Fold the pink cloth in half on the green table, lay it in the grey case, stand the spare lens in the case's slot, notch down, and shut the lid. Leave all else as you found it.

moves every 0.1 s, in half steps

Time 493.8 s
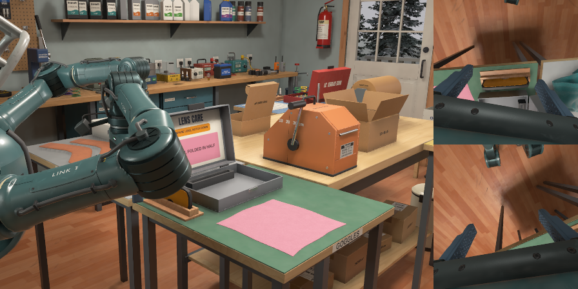C514 R455580471500600501454500589110e479542402 L446577539501600499454501589110e380534574

hold
R500496500 L500496500
R500488500e500488500 L500488500e500488500
R500476500e500476500 L500476500e500476500
R500466500e500466500 L500466500e500466500
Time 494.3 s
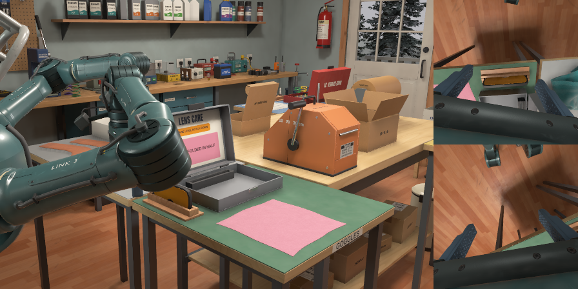C514 R455576471500600501454500589110e479540402 L446573539501600499454501589110e380531574

R500458500e500460500 L500458500e500460500
R500448500e499454502 L500448500e501454498
R500452500e500454500 L500452500e501456498
R500456500e500456500 L500456500e500458500
R500458500e500458500 L500458500e500458500
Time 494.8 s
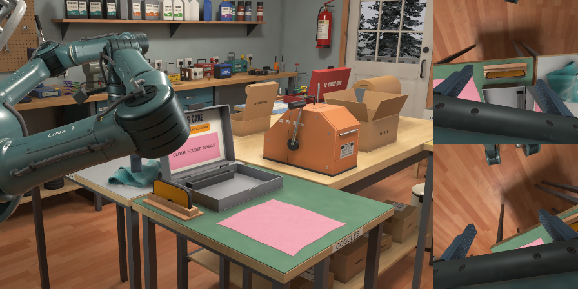C514 R455563471500600501454500589110e479528402 L446560539501600499454501589110e380520574

R500458500e500458500 L500458500e500458500
R500458500e500458500 L500460500e500458500
R500458500e500458500 L500460500e500458500
R500460500e500460500 L500458500e500458500
R500462500e500462500 L500462500e500460500
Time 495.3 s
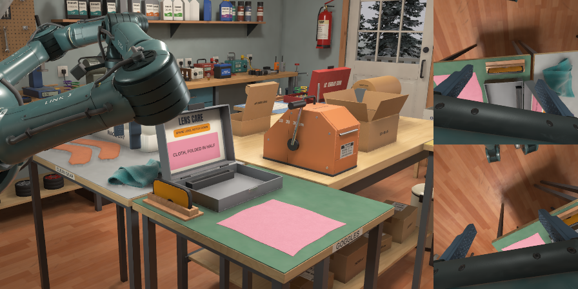C514 R455553471500600501454500589110e479516402 L446549539500600499454501589110e380508574

R500464500e500462500 L500462500e500462500
R500464500e500462500 L500462500e500462500
R500462500e500460500 L500462500e500462500
R500460500e500462500 L500462500e500462500
R500462500e500462500 L500462500e500462500
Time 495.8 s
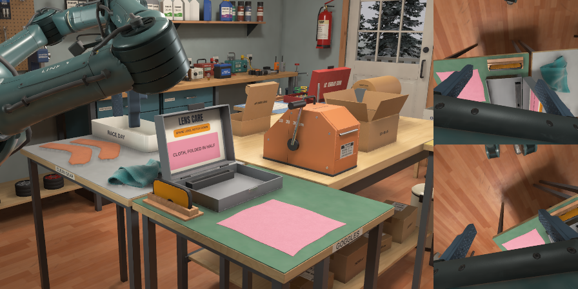C514 R455542471500600501454500589110e479505402 L446539539501600499454501589110e380497574

R500464500e500462500 L500464500e500462500
R500468500e501464498 L500468500e499464502
R500478500e501470498 L500478500e501470503
R500490500 L500490500e499482502
Le499496502
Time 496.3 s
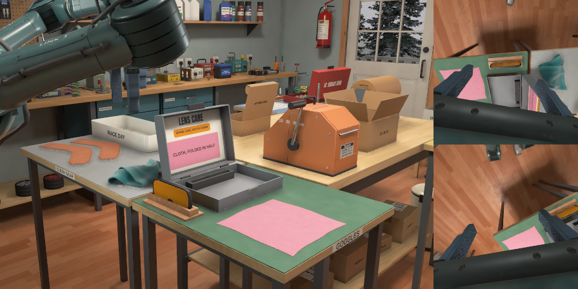C514 R455535471500600501454500589110e479497402 L446532539500600499454501589110e380489574

hold
hold
hold
L504500501501500498500
L514504500503500495500
L528510502505502489500
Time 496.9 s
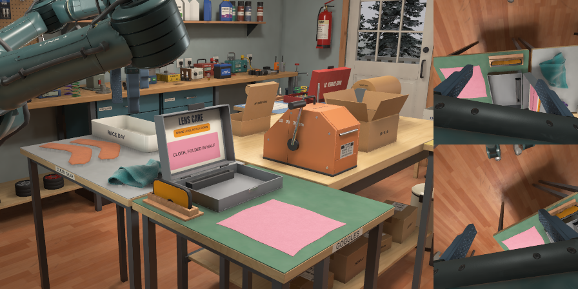C514 R455535471500600501454500589110e479497402 L448533539503600501454501589110e381489574

L539514502507502486500
L549516502511504481500e513498492
L561518502511506476500e517496489
L571516502514508471500e519498489
L580516498517512468500e525502488
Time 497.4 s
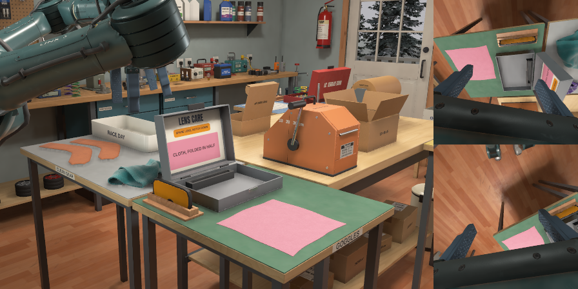C514 R455535471500600501454500589110e479497402 L464537540525596512459499591110e385489572

L589516492517518463500e526504486
L597512485519524460500e527504484
L599506474520528458500e531504482
L599502460522536457500e532504481
L597498444523544455500e533506479
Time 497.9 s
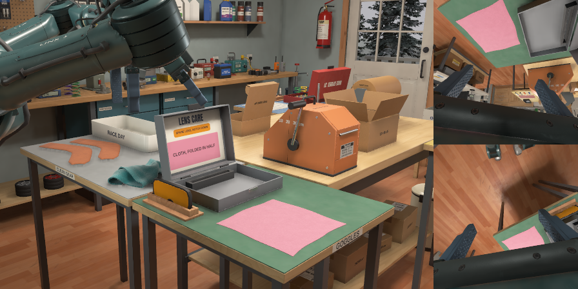C514 R455535471500600501454500589110e479497402 L488539536558579518480493598110e394490567

L588498426523552455500e534510477
L575500406522558457500e533510476
L555508388521566461500e533512476
L533518375520572466500e532514478
L507530367520576470500e529518481
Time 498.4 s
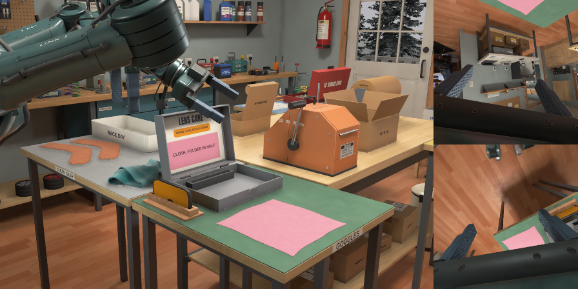C514 R455535471500600501454500589110e479497402 L507542506586548484534468589110e404493560

L483542366521580476500e527520482
L468550375523584479500e528524480
L459556391532584478500e525522481
L461556411542584473500
L467558435550584468500
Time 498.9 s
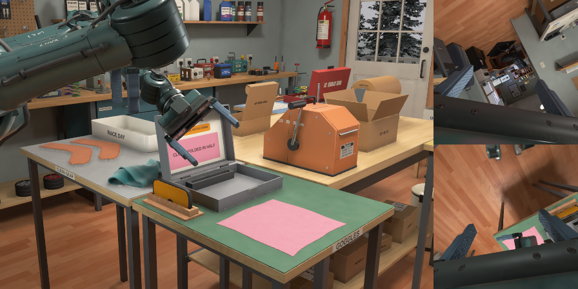C514 R455535471500600501454500589110e479497402 L500556476564545438572436527110e411499554

L474562456554582466500
L477568477557580466500e528524468
L478574497559578469500e525524469
L478580514558574474500e525522466
L478580529558570478500e521520468
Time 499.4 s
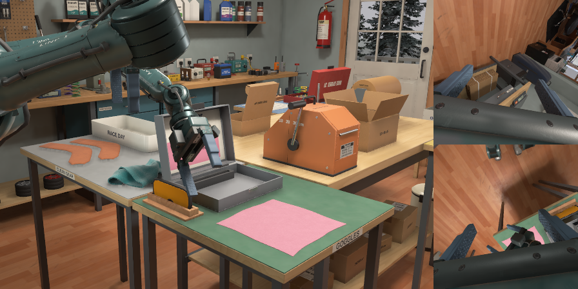C514 R455535471500600501454500589110e479497402 L494576474530569434539428442110e419505546

L481576543556566484500e520524470
L485568555554560491500e517520471
L490560563552554494500e515516469
L493550565548548496500e512516474
L494540563543542500500e510518478
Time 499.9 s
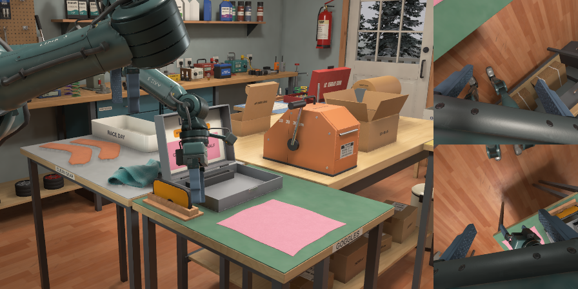C514 R455535471500600501454500589110e479497402 L490593489507594466493466406110e424511538

L496528560538534501500e509510479
L498520557534528503500e506506480
L499514548529524503500e506508484
L501510539522518503500e505510489
L501506527515512503500e503508492
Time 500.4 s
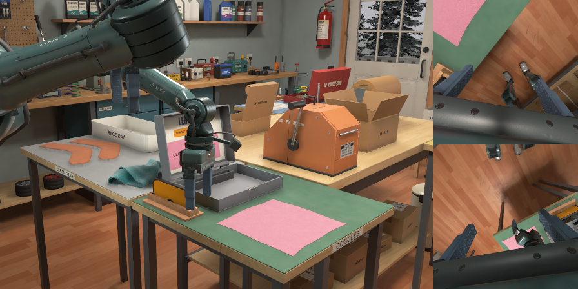C514 R455535471500600501454500589110e479497402 L490598503499600491471491405110e426514534

L501504517511508502500
L500500507
hold
L499500502
L500500500500500500500
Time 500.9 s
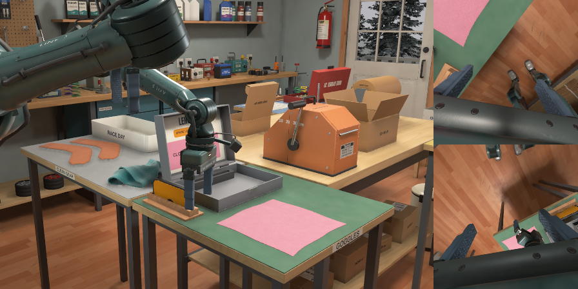C514 R455535471500600501454500589110e479497402 L489598504498600495469494405110e426514533

L500500500
R507508497500508500496 L500500500500500500496
R520522492500524500500
R529530488500534500496 L500500500500500500496
R531532489502536501500
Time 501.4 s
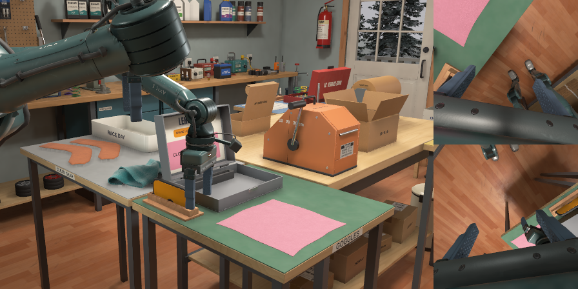C514 R459540470500600501472499596102e480499399 L489598504498600495469494405102e426514533

R533532491502536501496 L500500500500500500496
R533534491499536502500
R531534489499536502496 L500500500500500500496
R531532489500536500500
R531532489500536500496 L500500500500500500496
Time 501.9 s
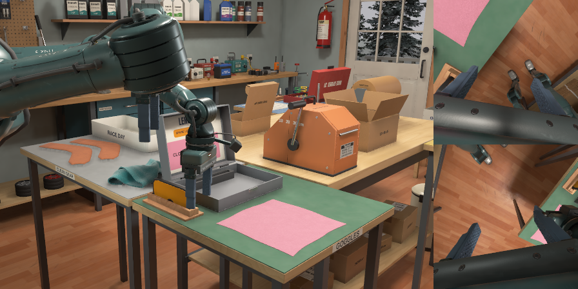C514 R468549467499600501506499600090e480504393 L489598504498600495469495405090e426514533

R531532489500536500500
R531534489499536502496 L500500500500500500496
R533532491500536500500
R533532491500536500496 L500500500502500501496
R531532489500536500500e497506486
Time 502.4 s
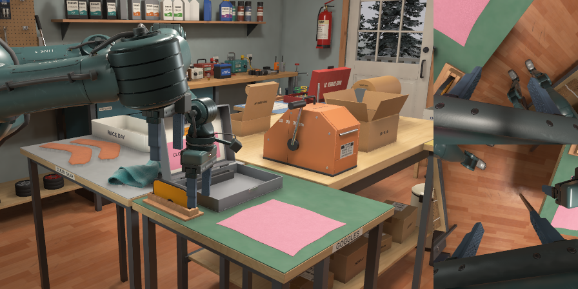C514 R476558465499600501537500593082e480509389 L489598504498600495469495405082e426514533

R531532489499536502496 L500500500500500500496
R531532489499536502500 L500500500
R531532489500536500496 L500500500500500500496
R531532489500536500500
R533534491500536500496 L501500498500500500496
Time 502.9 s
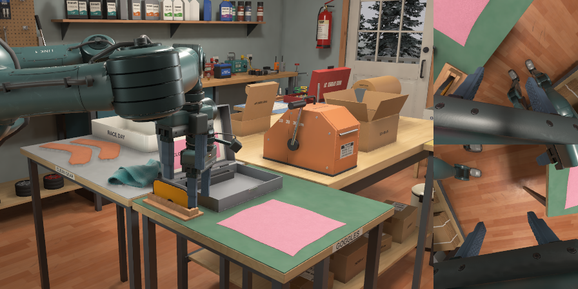C514 R485567462498600501566501575074e480512386 L489598504498600495469495405074e426514533

R533534491499536502500
R531532489499536502496 L500500500500500500496
R531532489500536500500
R531532489500536500496 L500500500500500500496
R531532489499536502500
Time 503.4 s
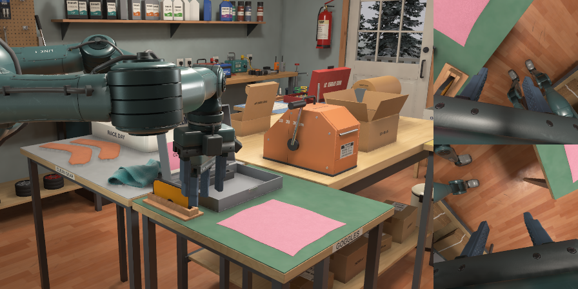C514 R494576459497600501588502548062e480516385 L489598504498600495469495405062e426514532

R531534489499534502496 L500500500500500500496
R533534491500536500500
R533532491500536500496 L500500500500500500496
R531532489499536502500
R531534489499536502496 L500500500500500500496
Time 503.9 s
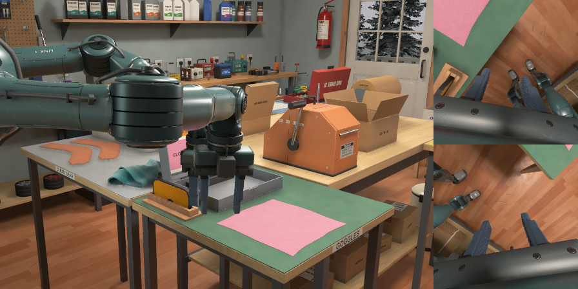C514 R504586456496600502599504512050e480520385 L489598504498600495469495405050e426514532

R531532489499536502500
R533532491497536501496e503504509 L500500500500500500496
R533532491497536501500
R533532491500534500496 L500500500500500500496
R531534489499536502500 L500500500
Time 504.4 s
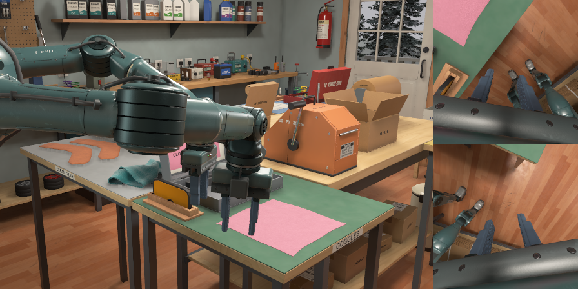C514 R513595453495600502597505478042e480523387 L489598504498600495469495405042e426514532

R524524492499528502500
R509512497500512500500
R503502499
hold
hold
B503499502
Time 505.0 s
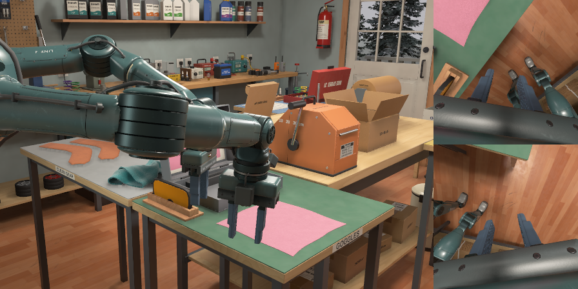C514 R515598452495600502595505469042e481525388 L489598504498600495469495405042e426514532

B510497506
B521495513
B532492520
B542490526
R502502501 B550488531
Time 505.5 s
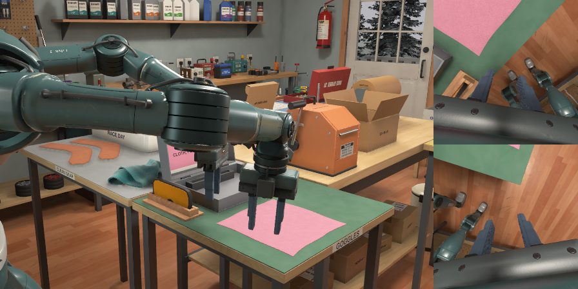C514 R528598464495600502597505475042e497525398 L499598514499600495474495404042e435514539

B556487535
B560486538
B563486540
B564486540
B562486539
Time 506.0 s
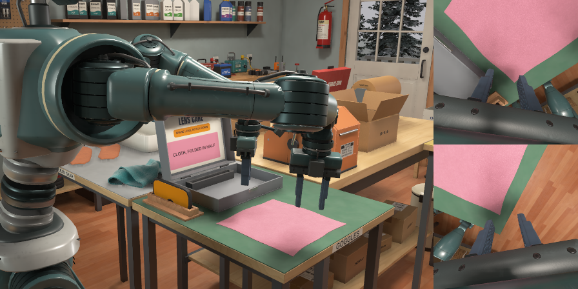C514 R557598497495600501599505489042e537525427 L522598543499600495488495401042e454514558

B558486537
B553488534
B547489530
B538491524
B528493518
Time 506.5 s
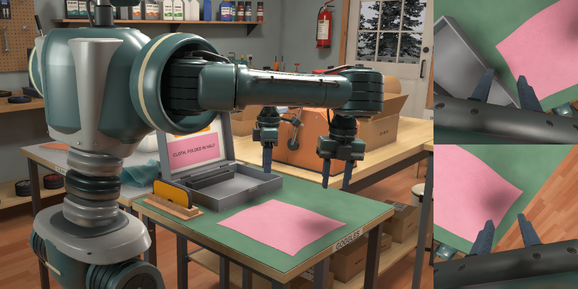C514 R578598528495600500600505501042e566525456 L537598569500600495501495400042e468514575

B517496511
hold
hold
hold
hold
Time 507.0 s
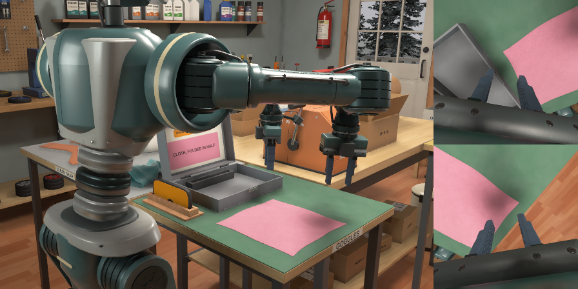C514 R580597533495600500600505503042e570525461 L539598573500600495503495400042e470514578

hold
hold
hold
E499501
E488510
E473522
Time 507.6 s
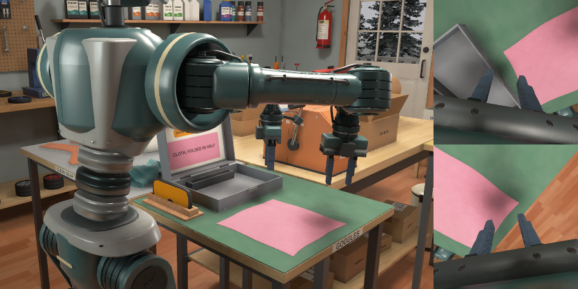C514 R580598533495600500600505503042e570525461 L539598573500600495503495400042e470514578

E467528
E475521
hold
hold
hold
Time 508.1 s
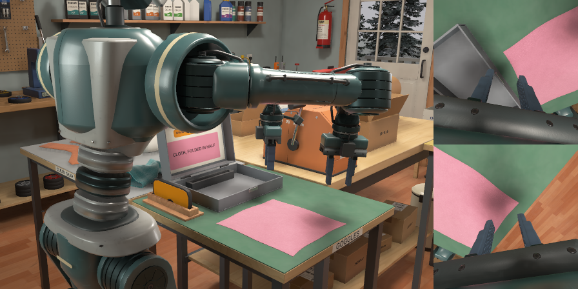C514 R580598533495600500600505503042e570525461 L539598573500600495503495400042e470514578

hold
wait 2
R507534499 L509534497e506536494
R514568497 L516568496
R517590497 L520586495e519584471
R518588499 L520584495e515586463
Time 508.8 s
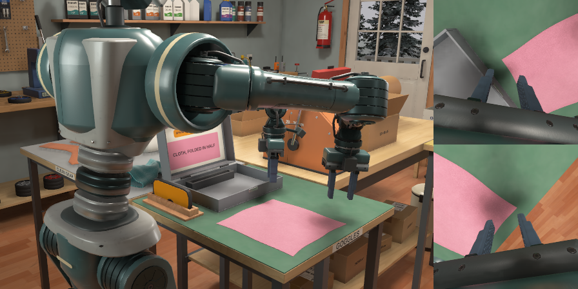C514 R583610532495600500600505503042e569531463 L542610573500600495503495400042e473526575

R513570499 L511570495
R506548500 L507548499
R501536499 L504536499
R500530500 L501530499
R501518501 L500518500
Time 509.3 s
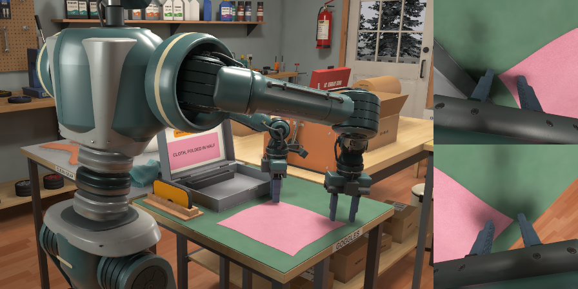C514 R585624532495600500600505503042e568538467 L543624572499600495503495400042e475540566

R500506500
hold
hold
R500504500
R500508500
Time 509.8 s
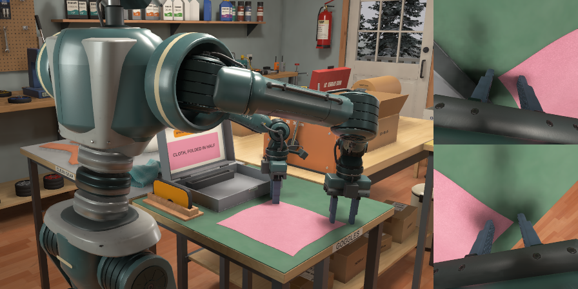C514 R585625532495600500600505503042e567538467 L543624572500600495503495400042e475540566

hold
hold
R496504501500500500489 L500504497499500499489
R493504501500500500479 L500504494499500499479
R490504501 L502504490
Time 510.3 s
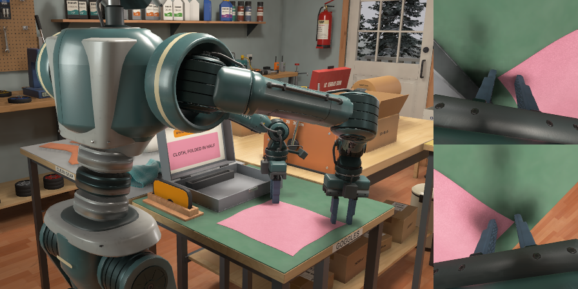C514 R584625532496600500600504503027e567538467 L544624572501600495503495400029e475539567

R487504501500500503478 L500504483499500501476
R487504498 L499504487
R492504500500500500493 L499504493500500500492
R493504498500500500495 L500504494500500500495
R494502500 L500502494
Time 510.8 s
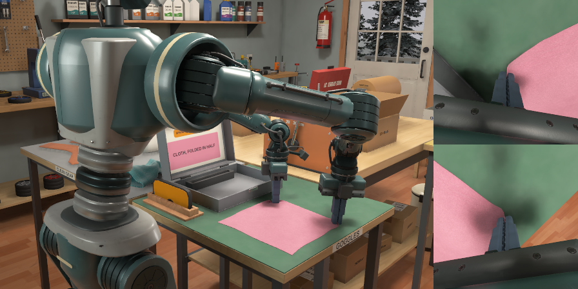C514 R581625532495600500600505503002e568538466 L544624569501600495503495400002e475539567

R496492499 L499494493
R494484497 L497484494
R497486500 L500484497
R500494500
hold
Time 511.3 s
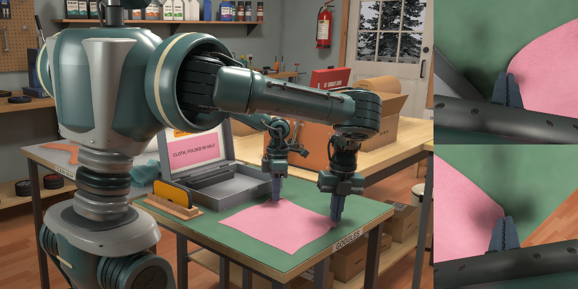C514 R580623532495600500600505503002e568537465 L544622568500600495503495400002e475537568

hold
hold
R485480484501488496500 L485482487503512500500
R472460468502474493500 L469462474507526499500
R465450458503468492500 L460450467509532497500e479436548
R464450457504466493500 L458450463509534497500e478436538
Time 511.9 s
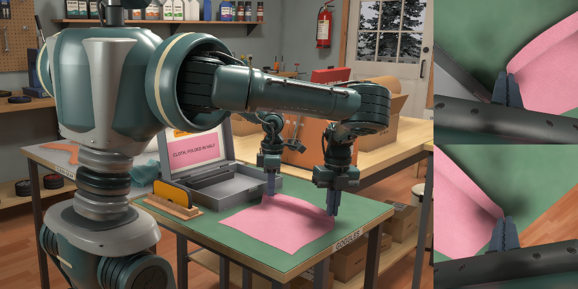C514 R575616526499600501598501519002e570532456 L538615562501600499487499401002e472527575

R464452457506464494500 L460452461509536497500
R464454457507464496500 L458454463509536497500
R461458457509464494500 L460458461506534497500
R463464458509466494500 L461464463506534497500
R464478460509466494500 L461478463509534497500
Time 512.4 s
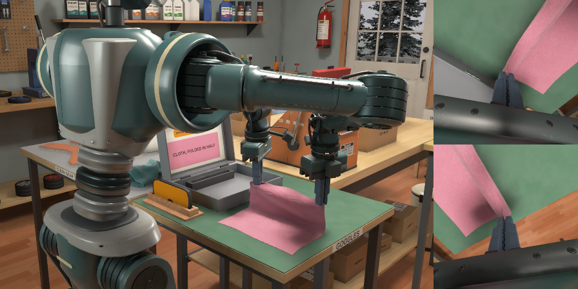C514 R566605516503600508588494548002e569526438 L529604552505600505458507409002e468511580

R464496460509466494500 L461494463510534496500
R463512458510466493500e483498447 L462512461510534496500
R461524460509466492500e482502453 L462524461510534499500
R462534461510466490500e481506457 L461532463511534500500
R464540460510468490500 L462538461511534497500e514522486
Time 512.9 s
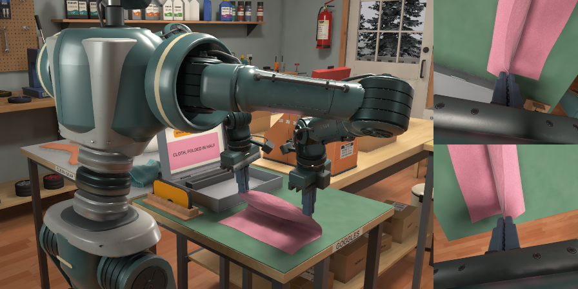C514 R555607503506598520564481574002e564526423 L517606541512598513430518431002e470507576

R464538463509472492500 L464540460511530497500e513544493
R467538465506478492500 L465538464509522497500e510552496
R471536470506486494500 L471534470506514497500e506552500
R474532473504494499505 L475532471504508499505e503554503
R478524477503498497500 L479526476e497552503
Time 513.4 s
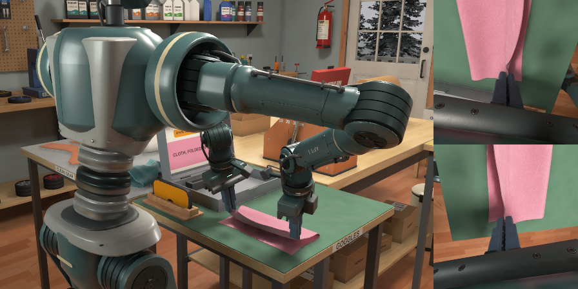C514 R546617494507596527549473583004e560528415 L509616531517597518419524447003e472520576

R481518480501500499510 L481518480501500499511e496546504
R485506484 L486506486e497524503
R489498488500500500512 L487498487500500500512e500506500
R490492490 L489492488
R490488490499500501510 L490486490499500501511
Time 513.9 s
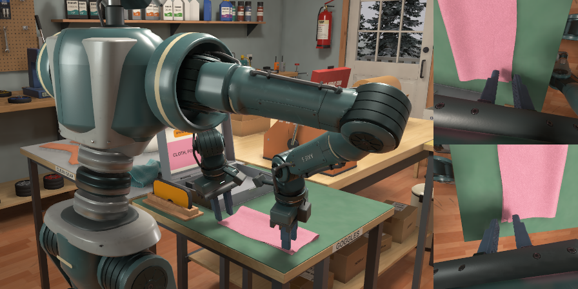C514 R542619490508596528548472583025e559528412 L505618527518597519419525447025e472526576

R496470496494500503500 L497470497496500504500
R507456507487502504504 L507456507493498507504
R529466530483508508500 L529466530487490513500
R550486555479516512503 L551486550481482515500
R560496567474520514500 L564498563481480515500
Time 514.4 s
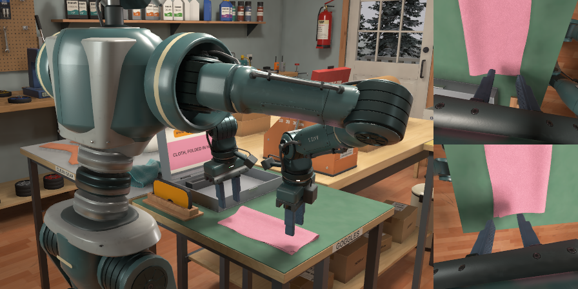C514 R548611495503599516555485582040e563527420 L510610532509599510421513440037e467522582

R562498570474520511500 L565500565481480515505
R557500565477520508500e532496600 L560500559483480514500
R547500555480518508500 L551502550487482513500
R529500533489510505500 L531502529491490508500
R510500510499504501503
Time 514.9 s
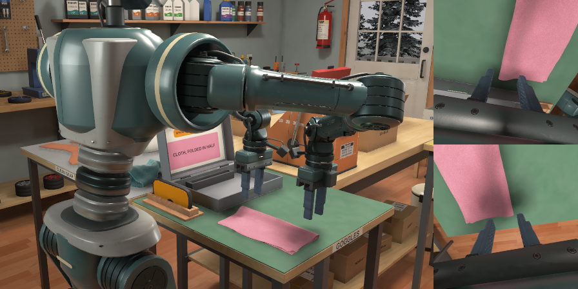C514 R561611511496600496568506573040e570527444 L524610547496600496431494427042e466528583

hold
hold
hold
hold
hold
hold
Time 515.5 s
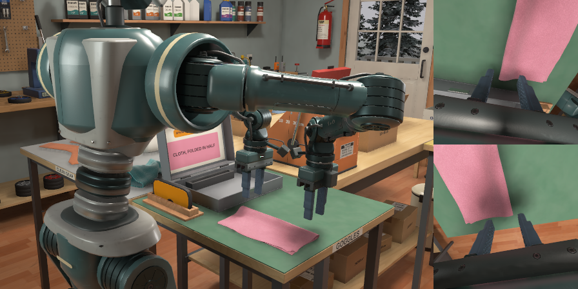C514 R561611511496600497569505572043e570528443 L524610547496600496431494428042e466528583

hold
R497526506500496500500 L491528508500496500500
R494552508500492500500 L480552514500492500500
R496556507 L481554512500494500500
R499542504500496500500 L490542507500496500500
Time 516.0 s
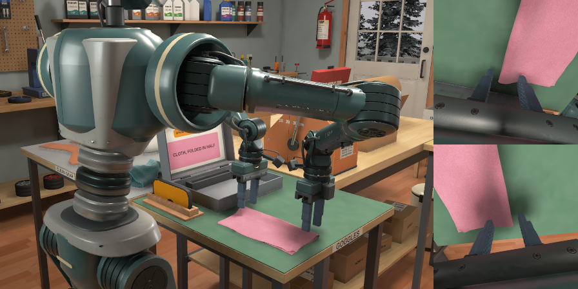C514 R560621512496600496566505575043e570531447 L521620549496600496434494425042e464532584

R499536501 L497536503
R499532499500500500489 L499530499501500499489
R497518497 L496518496
R494504494500500500482 L494508494500500500480
R492504491 L493506493
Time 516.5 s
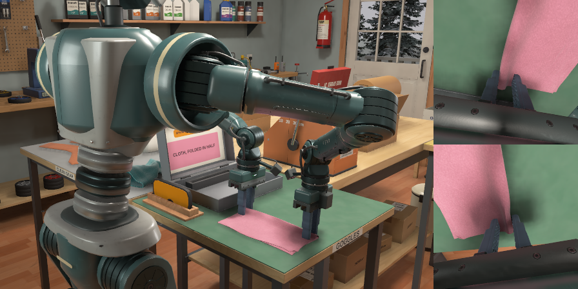C514 R559625511497600496565505576021e569534448 L520624548497600496435495424022e464536583

R496506493500500500490 L496508496500500500490
R493506490499500501490 L494508494500500500490
R490506487499500501493 L490508493500500500492
R489506486499500501494 L486508488500500500493
R486506483 L486506488500500503495
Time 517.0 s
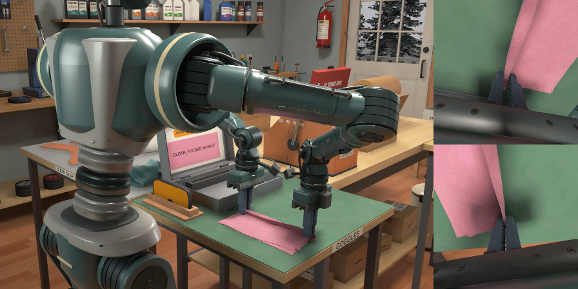C514 R558625510497600497565504576004e569534447 L519624546498600496435496424009e464535584

R489498488 L489496491500500503495
R493488490 L492488494
R497488494499502501495 L494488497
hold
R501498499499500499500
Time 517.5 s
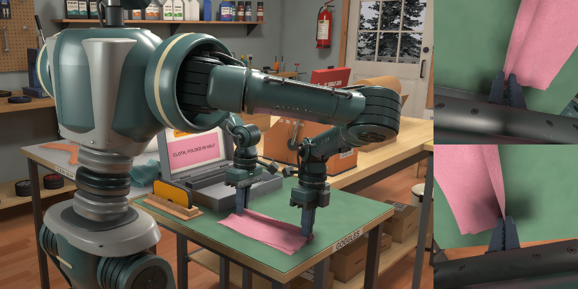C514 R557623509496600496565505575003e569533445 L518622545497600496435495424008e464534584

hold
R500500500
R500494500 L500494500
R501466499501498499500 L496464499501498499500
R501430499504494499500 L492430494503494497500
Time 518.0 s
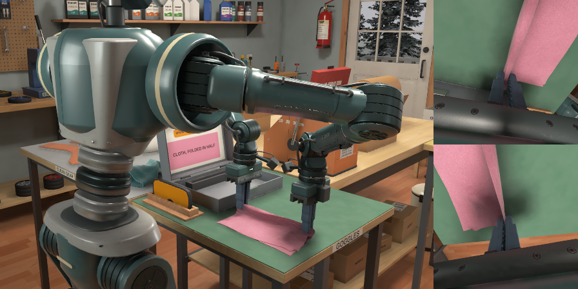C514 R557618509497600497564504576003e569532444 L517616545498600497436496423007e463532585

R500408500503492497500e501456469 L487408493504492499500
R500402506504490496500 L486402491504490499500
R505406528507478496500 L479406501504478499500
R509418558510464496500 L467418509504464499500e473436521
R510440585511456495500 L463442516503456500500
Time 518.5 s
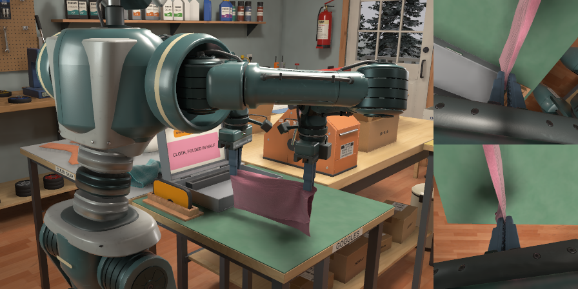C514 R558593518501600504546496588003e570522441 L511592545500600501454501411007e458515590

R510464599511452495500 L466464519503452503500
R508480606513450493500 L470480521503450503500
R504488608513450490500 L474486519503450500500
R498492610513450490500e496498585 L478490518503452500500
R494494612513450490500e490494588 L483492517503452503500
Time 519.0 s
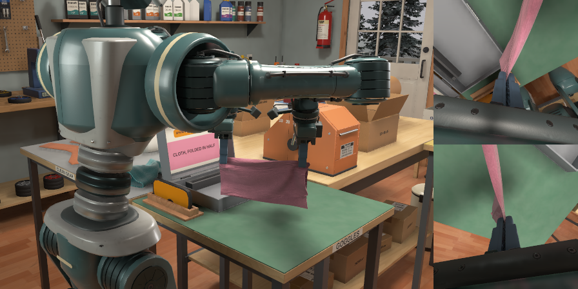C514 R558588547503599515501484599003e570521463 L504587550498600502499502400003e451509595

R488496612513452487500e486502586 L487496515504450501500
R483500609514452486500e482510582 L488498514503450500500
R477502606513452485500e477508577 L493500513503450500500
R473502604513452485500 L497502514504450501500
R469502603513452482500 L501502516506450500500
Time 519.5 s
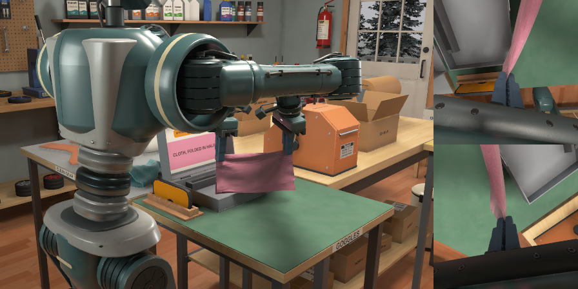C514 R551588576505596528455477586003e563522485 L502587554496600504545505411003e449507596

R466504600513452482500 L507502516504452499500
R460506597513452479500 L510506519504452499500
R459512590513456479500 L511514520506454500500
R471534562512472486500 L507534516506468500500
R484556532511486492500 L501554510503484500500e511524497
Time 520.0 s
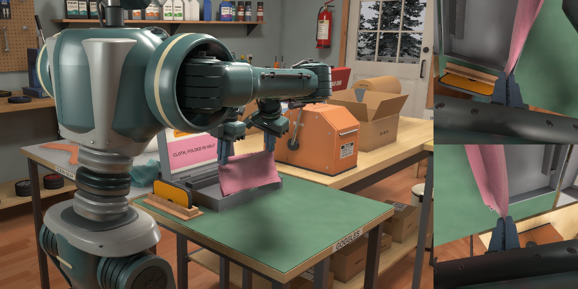C514 R541592597508591540425479563003e553526503 L503591558494600506574508433003e450509595

R488564517510494496500 L493562510e504524501
R484562518509500497500 L484560515
R474556525507502499500 L473554524501500501500
R468548531507500499500 L466550531
R467546535507500499500 L463546533
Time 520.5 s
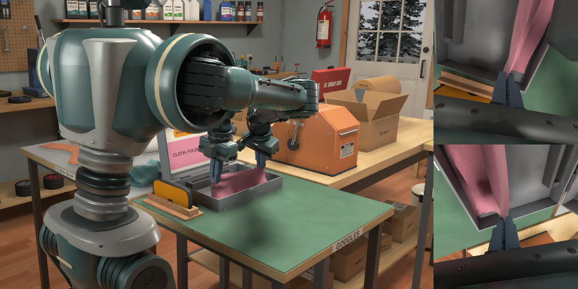C514 R535609604509588547423476559003e547536507 L497608565493600507576510435003e448516597

R465546536 L464544535
R465546536506500497500 L464546535
R467546535507500499500 L463546533
R470542532507500499500 L466542531501500501500
R473534529504500499510 L470534526501500501510
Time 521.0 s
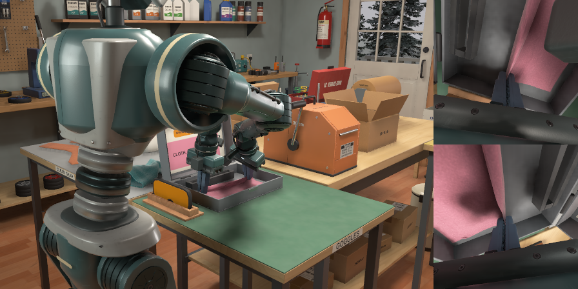C514 R525621613510585552423474558003e533545515 L488620574493599507576510435003e440522602

R481518521 L478518518
R488504511500500500519 L488502511500500500521
R491502506 L497494508
R497498503500500500510 L497490506499500501510
R503480497 L501474499
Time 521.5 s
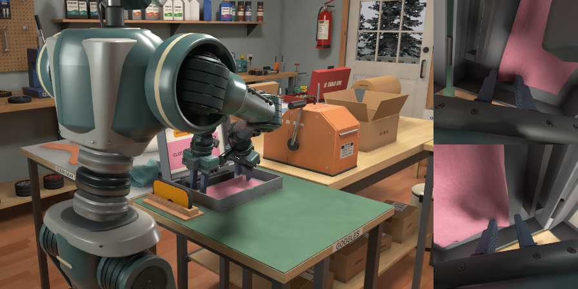C514 R522620616510585552423474557031e528547518 L485619576492599507576510435031e437522603

R512460489500500500503 L511456492500500500503
R516440482 L519442485e507460496
R519438479 L519440482
R513462487 L513460487
R503488497
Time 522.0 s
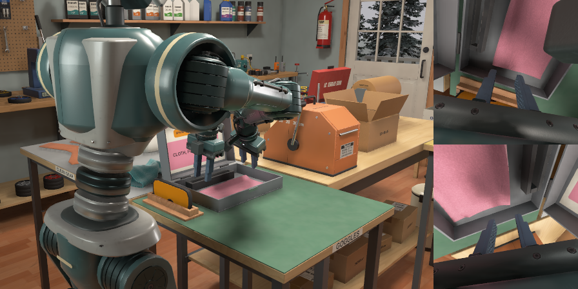C514 R526608612510585552423474558034e538538514 L489607573492599507575510435034e438514602

hold
R500500500
R502498493499502501503 L499500499500502500500
R509486461493510507500 L497492497500508500500
R515472424490518513500 L493482496499514501500
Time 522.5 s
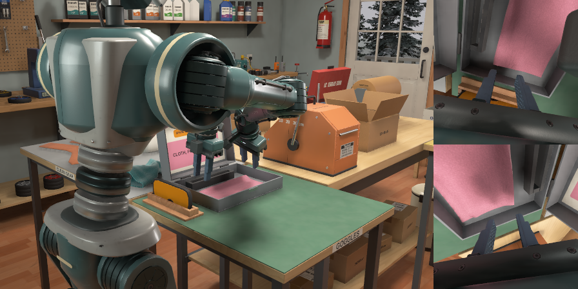C514 R527606607510587549427473562037e541537512 L488606572493599507573510432034e438514603

R522462399487524515500 L492474491499520501500
R523458389484528518503 L490472490497522500500
R523456386483528517500 L489472491497522500500
R522458384483528517500 L490472493497524500500
R523456383483530517500 L490474493496524501500
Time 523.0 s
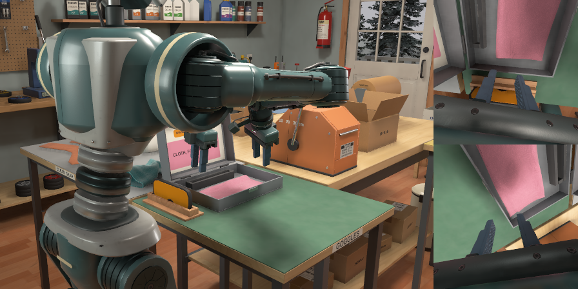C514 R534594577507594534450473582040e559527493 L485598570494600506556508418034e434509603

R525456384481530515504 L489474491497524503503
R525458384480530514500 L486478488496530501500
R522460384480532511500e527466418 L482484484496538501500e492496500
R520462389481530510500e518468421 L476490481494548500500e487492501
R522466396481528510504 L475496480494556500500e486492503
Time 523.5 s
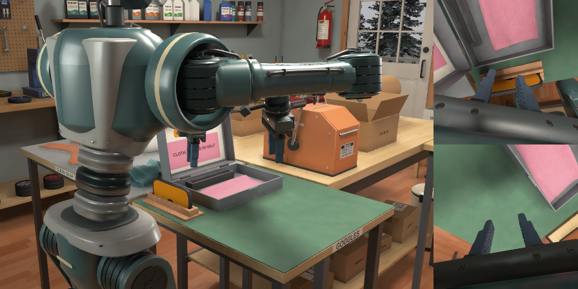C514 R541583546504598517478484596048e568519471 L480593566496600504523505403037e430506604

R520470403483526508500 L473502478494558500500e489498503
R517472408484524507500 L473504478494558500500
R517472411486524505500 L473504478494558500500
R517474414484524504500 L472506477494560500503
R515478430486520503500 L472510477496560499500
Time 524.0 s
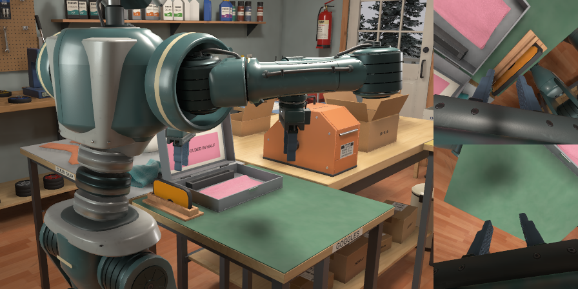C514 R546576524501600505499495600048e570515451 L474595560498600502472502404040e427506605

R511484451489514503503 L473516478496558499500
R505492473494508503500 L473520478496556499500e500506500
R502496490 L476522481496552499500e504502499
R501498496 L486514488497532500500e504504499
R501500499
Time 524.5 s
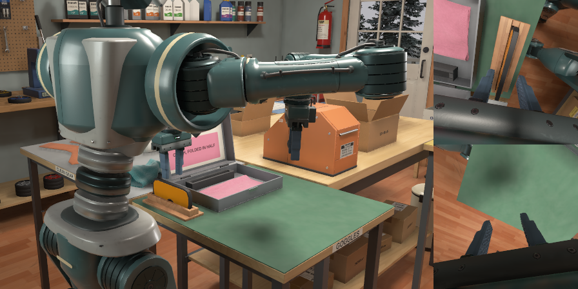C514 R548574517500600500506500600051e570515445 L468599555500600500431500427040e426508605

hold
L500500500500500500500
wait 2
L499516504500502500496
L497534508500504500500
L498540507500504500496e497542506
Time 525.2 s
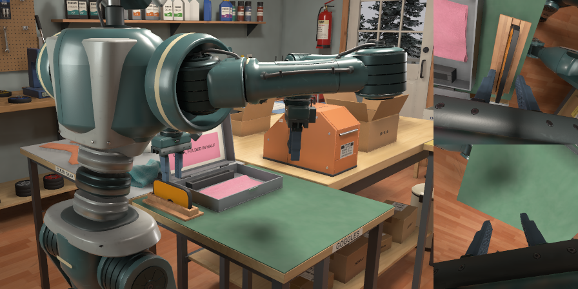C514 R548574517500600500506500600051e570515445 L467603555500600500430500428036e427510606

L499540504500502500496e494552506
L499538501500500500496
L500532500500500500496
L501520499
hold
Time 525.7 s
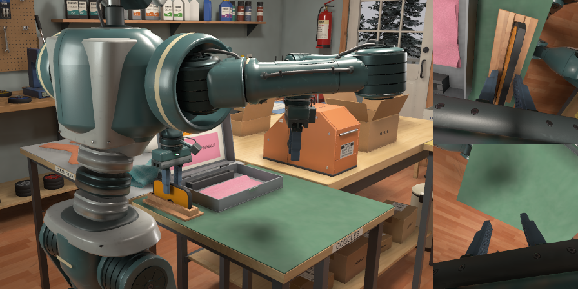C514 R548574517500600500506500600051e570515445 L467612556500600500430500429028e427520606

hold
L499500499500500500496
L500500500
L500500500500500500496
hold
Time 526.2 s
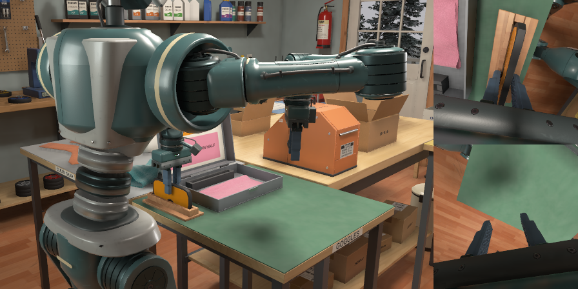C514 R548574517500600500506500600051e570515445 L467612556500600500430500429020e427520606

L500500500500500500496
hold
L500500500500500500496
hold
L500500500500500500497
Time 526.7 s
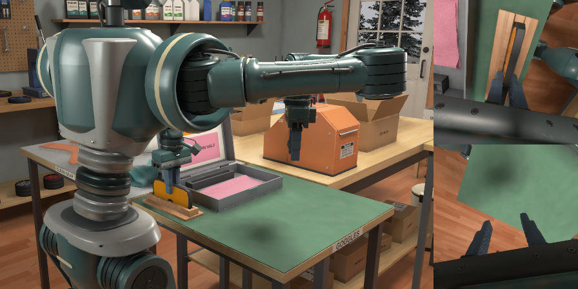C514 R548574517500600500506500600051e570515445 L467612556500600500430500429012e427520606

hold
L500500500500500500497
hold
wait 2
L500476500
L501452501
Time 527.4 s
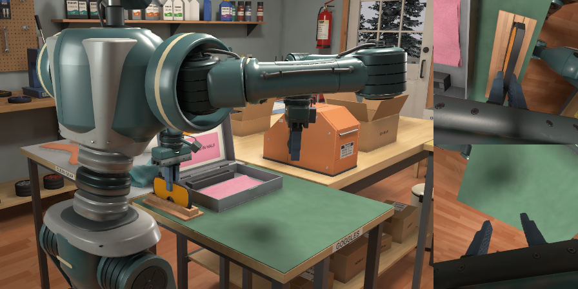C514 R548574517500600500506500600051e570515445 L467609556500600500430500429009e426518606

L513442513
L522446526500494500500
L528462534500476500500
L526480539500460500500
L523492541501450499500e487494501
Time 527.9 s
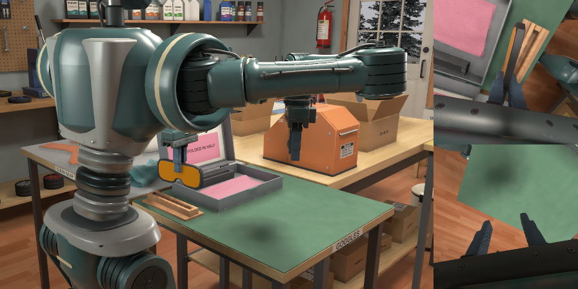C514 R548574517500600500506500600051e570515445 L473598564500600500446500416009e421511607

L522498540501448499500e490496501
L522498537500448500500e493500501
L521498536500448500500e497502500
L521500539503448500500
L521502539503448500500
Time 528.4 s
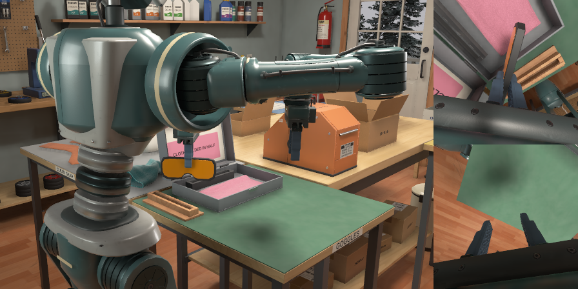C514 R548574517500600500506500600051e570515445 L479598575500600500494500400009e419511607

L522502537500448500500
L519504537500448500500
L519508537501448499500
L522510537501448499500
L522512537501448499500e510506499
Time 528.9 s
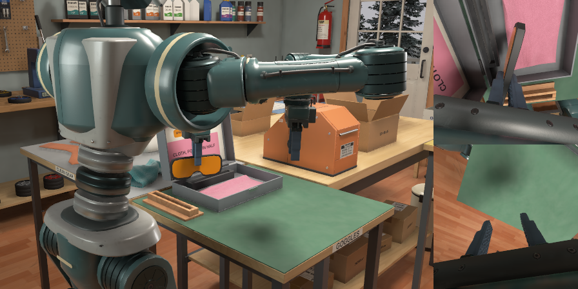C514 R548574517500600500506500600051e570515445 L484600585500600500543500410009e419514607

L522512537501450499500e514504497
L521512539501450499500
L518512536500454500500
L511506520500472500500
hold
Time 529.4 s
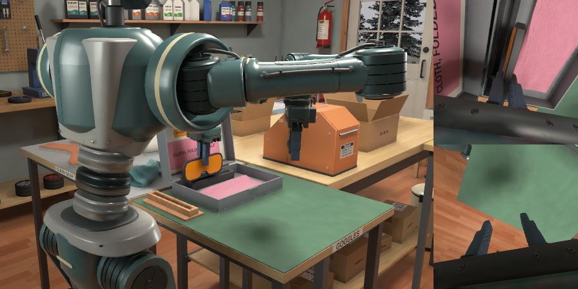C514 R548574517500600500506500600051e570515445 L489602593500600500573500431009e422516607

hold
L500500500
L501500504500500500500
L510502519
L516504534
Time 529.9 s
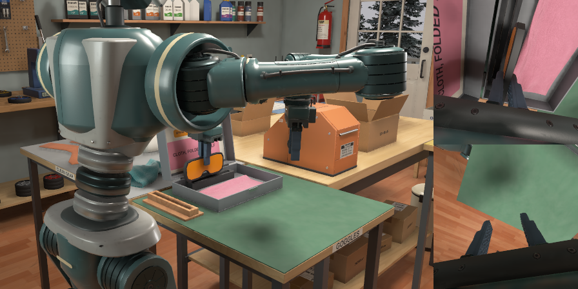C514 R548574517500600500506500600051e570515445 L489602595500600500573500431009e422516607

L519504543499502501500
L520504544
L519508540501502501500
L515510530
L508512517
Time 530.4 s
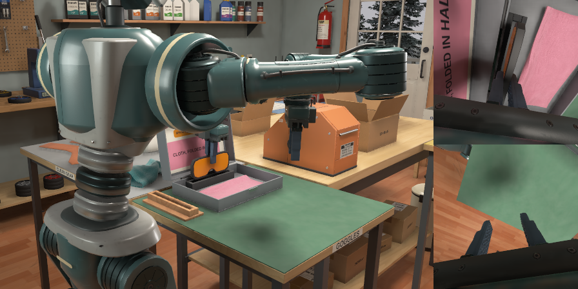C514 R548574517500600500506500600051e570515445 L494605606499600500572501430009e426519606

L503518506
L500522500
L500526500
L500528500
L500528500
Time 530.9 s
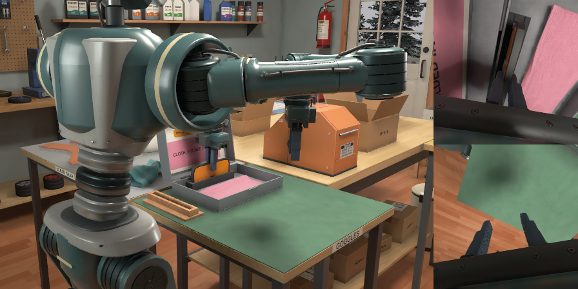C514 R548574517500600500506500600051e570515445 L494612607499600500572501430009e428523606

L500516500
L500506500
hold
hold
L499506499499500499513
hold
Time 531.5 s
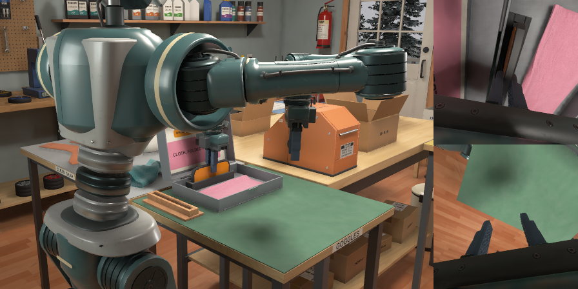C514 R548574517500600500506500600051e570515445 L495612607499600500572500430010e428524606

L500506500500500500500
hold
L500482500
Re500500500 L500456500e491470503
L504436496500504500507e496460501
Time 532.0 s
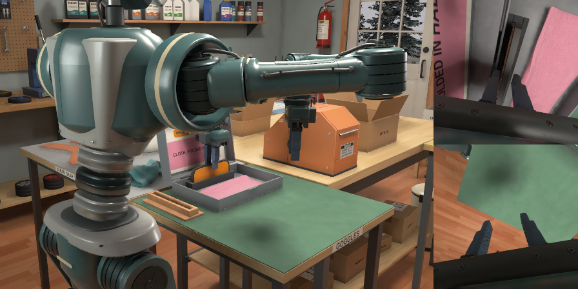C514 R548574517500600500506500600051e570515445 L495607607500600500572500430022e427521606

L512432489500510500500
L523434478500518500511
L533442465500528500500
L535446464499536501508
L527446474499542501500
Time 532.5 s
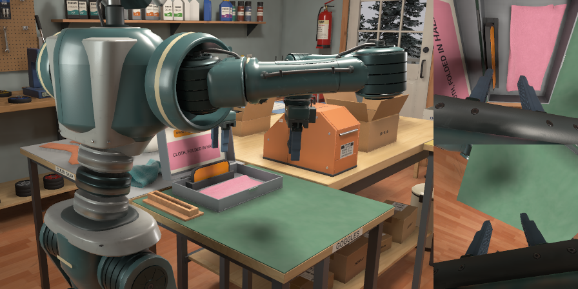C514 R548574517500600500506500600051e570515445 L502590599499600500552500415045e431513605

L517446486500548500508
L507444493499552499500
L503442497497556500508
L500442500499558501500
L500442500500556500508
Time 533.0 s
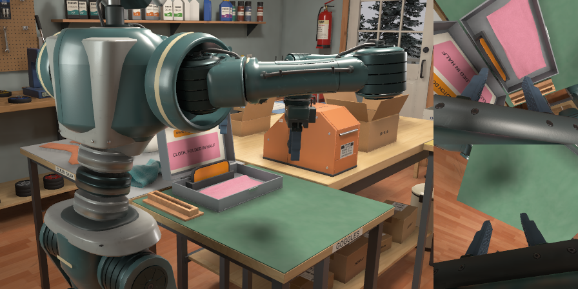C514 R548574517500600500506500600051e570515445 L503574598500600500503500400065e430507604

L499442501500556500500
L494442508499558501508
L487442515499558501500
L474442528499556501508e467474501
L460440542499556499500e455478505
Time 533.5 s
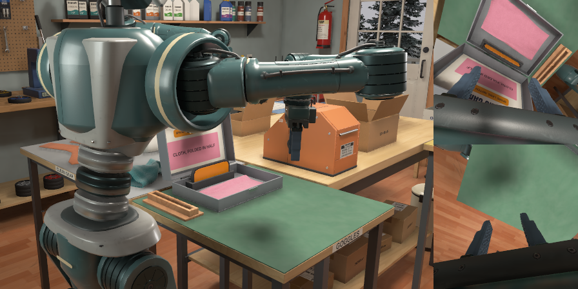C514 R548574517500600500506500600051e570515445 L499558603500600500451500413085e425501604

L447448554497550500503
L438466563499540501500
L438488563500526500500
L445506556
L461512538
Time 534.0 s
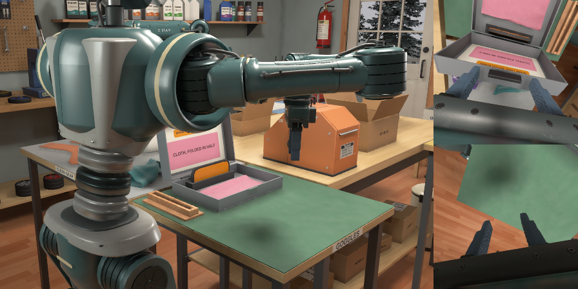C514 R547574517500600500506500600051e570515445 L483553618501600500430501429088e410502606

L483508517500500503500
hold
hold
hold
L499514501500500500497
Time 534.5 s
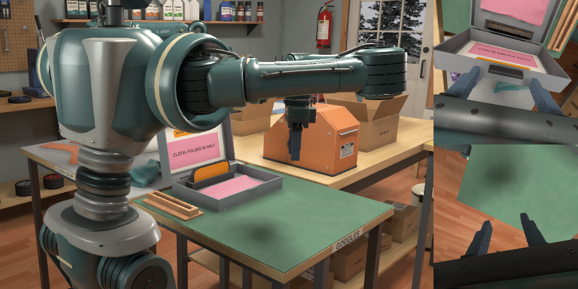C514 R548574517500600500506500600051e570515445 L482554619500600500430500429088e408502606

L497530503
L497534503500502500500
L499530501500502500497
L499518499
hold
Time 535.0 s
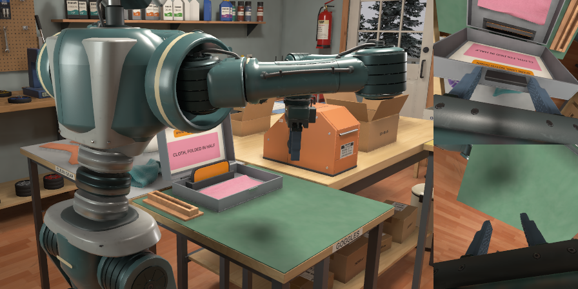C514 R548574517500600500506500600051e570515445 L481561619500600500429500429082e408505607

L500500500
L500500500500500500497
hold
L500500500500500500497
hold
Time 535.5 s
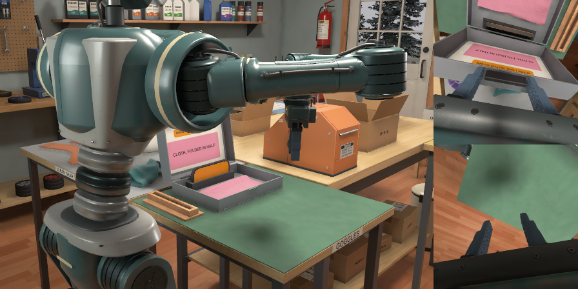C514 R548574517500600500506500600051e570515445 L481561619500600500429500429076e408505607

L500500500500500500497
hold
L500500500500500500497
hold
L501500501501498499497
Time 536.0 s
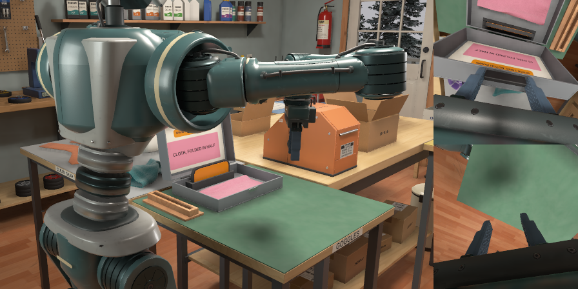C514 R547574517500600500506500600051e570515445 L481561619500600500429500429070e408505607

hold
L501500501500500500500
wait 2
L526498478
L550494451e545486495
L562498440e557484492
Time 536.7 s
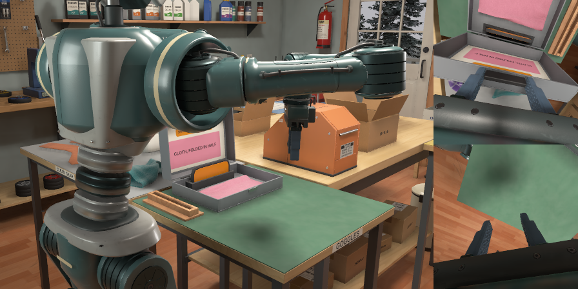C514 R547574517500600500506500600051e570515445 L486560614500600501430500429070e412504607

L562504440
L560512439
L562520440
L568530435
L572542430
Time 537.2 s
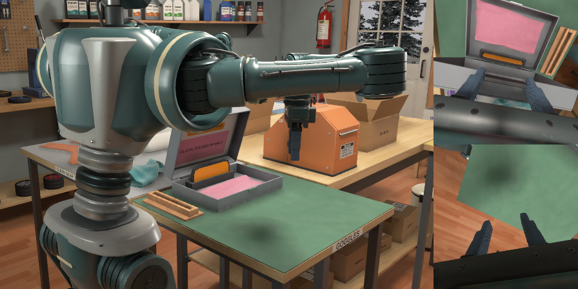C514 R547574517500600500506500600051e570515445 L503563597499600500430500429070e429504604

L570554432
L565562437e573520472
L559574443e568530470
L555582447
L547590454499502499500
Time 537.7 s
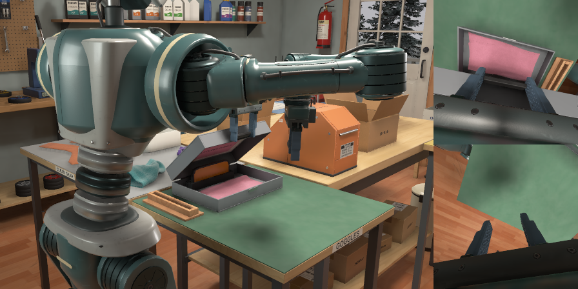C514 R547574517500600500506500600051e570515445 L519578581500600500430500429070e449511596

L540594461
L530590471
L522582479
L513568487
L507558493
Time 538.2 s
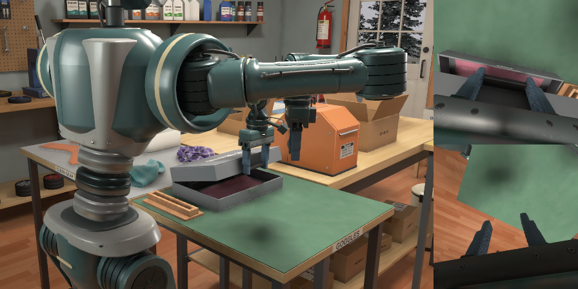C514 R548574517500600500506500600051e570515445 L528601572500600500430500429070e459524590

L504552496
L503546497
L501528499
hold
hold
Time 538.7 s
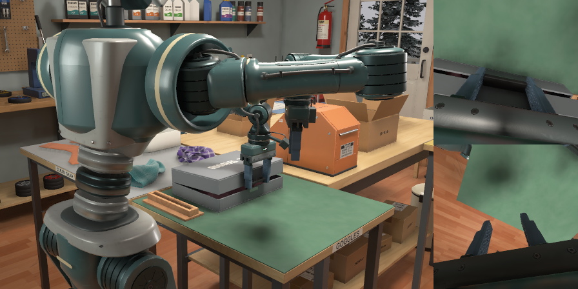C514 R548574517500600500506500600051e570515445 L530611571500600500430500429070e462530587

L499500501
L499500501500502500514
hold
hold
L500500500500500500500
L501496499
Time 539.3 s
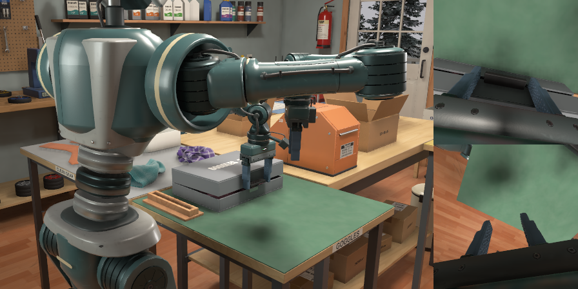C514 R548574517500600500506500600051e570515445 L530611571500600500429500429084e461530587

L503470497
L504442496
L501430499
L496438501
L486454514
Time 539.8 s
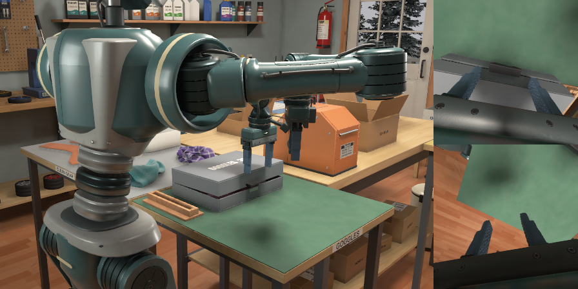C514 R548574517500600500506500600051e570515445 L530597571500600500429500429084e460522589

L476472526
L473494529
L474514528
L484528515
L494532506
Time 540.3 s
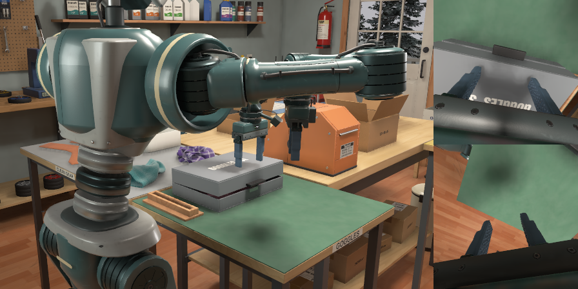C514 R547574517500600500506500600051e570515445 L524597577500600500429500429084e454521594

L500530500
L500526500
L500524500
L499526501
L497522500
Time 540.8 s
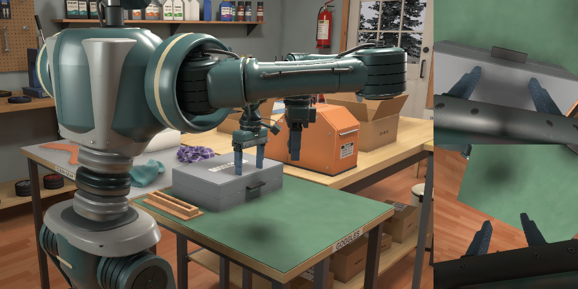C514 R547574517500600500506500600051e570515445 L524602577501600500429500429084e454524593

hold
hold
L496496501e499490501
L496468499e499474504
L500438486e499462501
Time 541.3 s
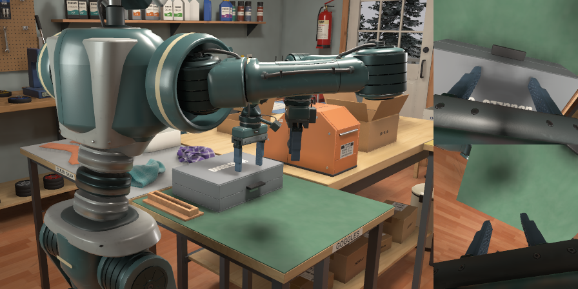C514 R548574517500600500506500600051e570515445 L524600577500600500429500429084e454522594

L499426467500500500504e503456497
L498430449500500500500
L497438439500500500503
L497448442
L498458452
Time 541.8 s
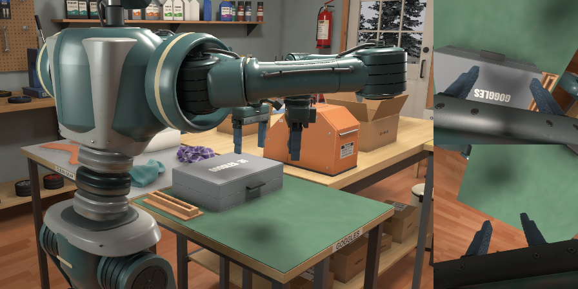C514 R548574517500600500506500600051e570515445 L523581563500600500429500429090e455511592

L499476470
hold
L500500500
hold
hold
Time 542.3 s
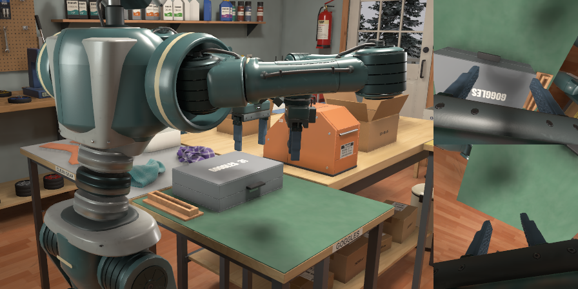C514 R548574517500600500506500600051e570515445 L523579560500600500429500429090e456509591

hold
hold
hold
hold
hold
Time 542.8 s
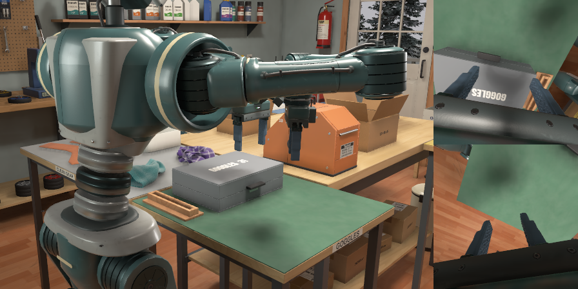C514 R548574517500600500506500600051e570515445 L523579560500600500429500429090e456510591

done
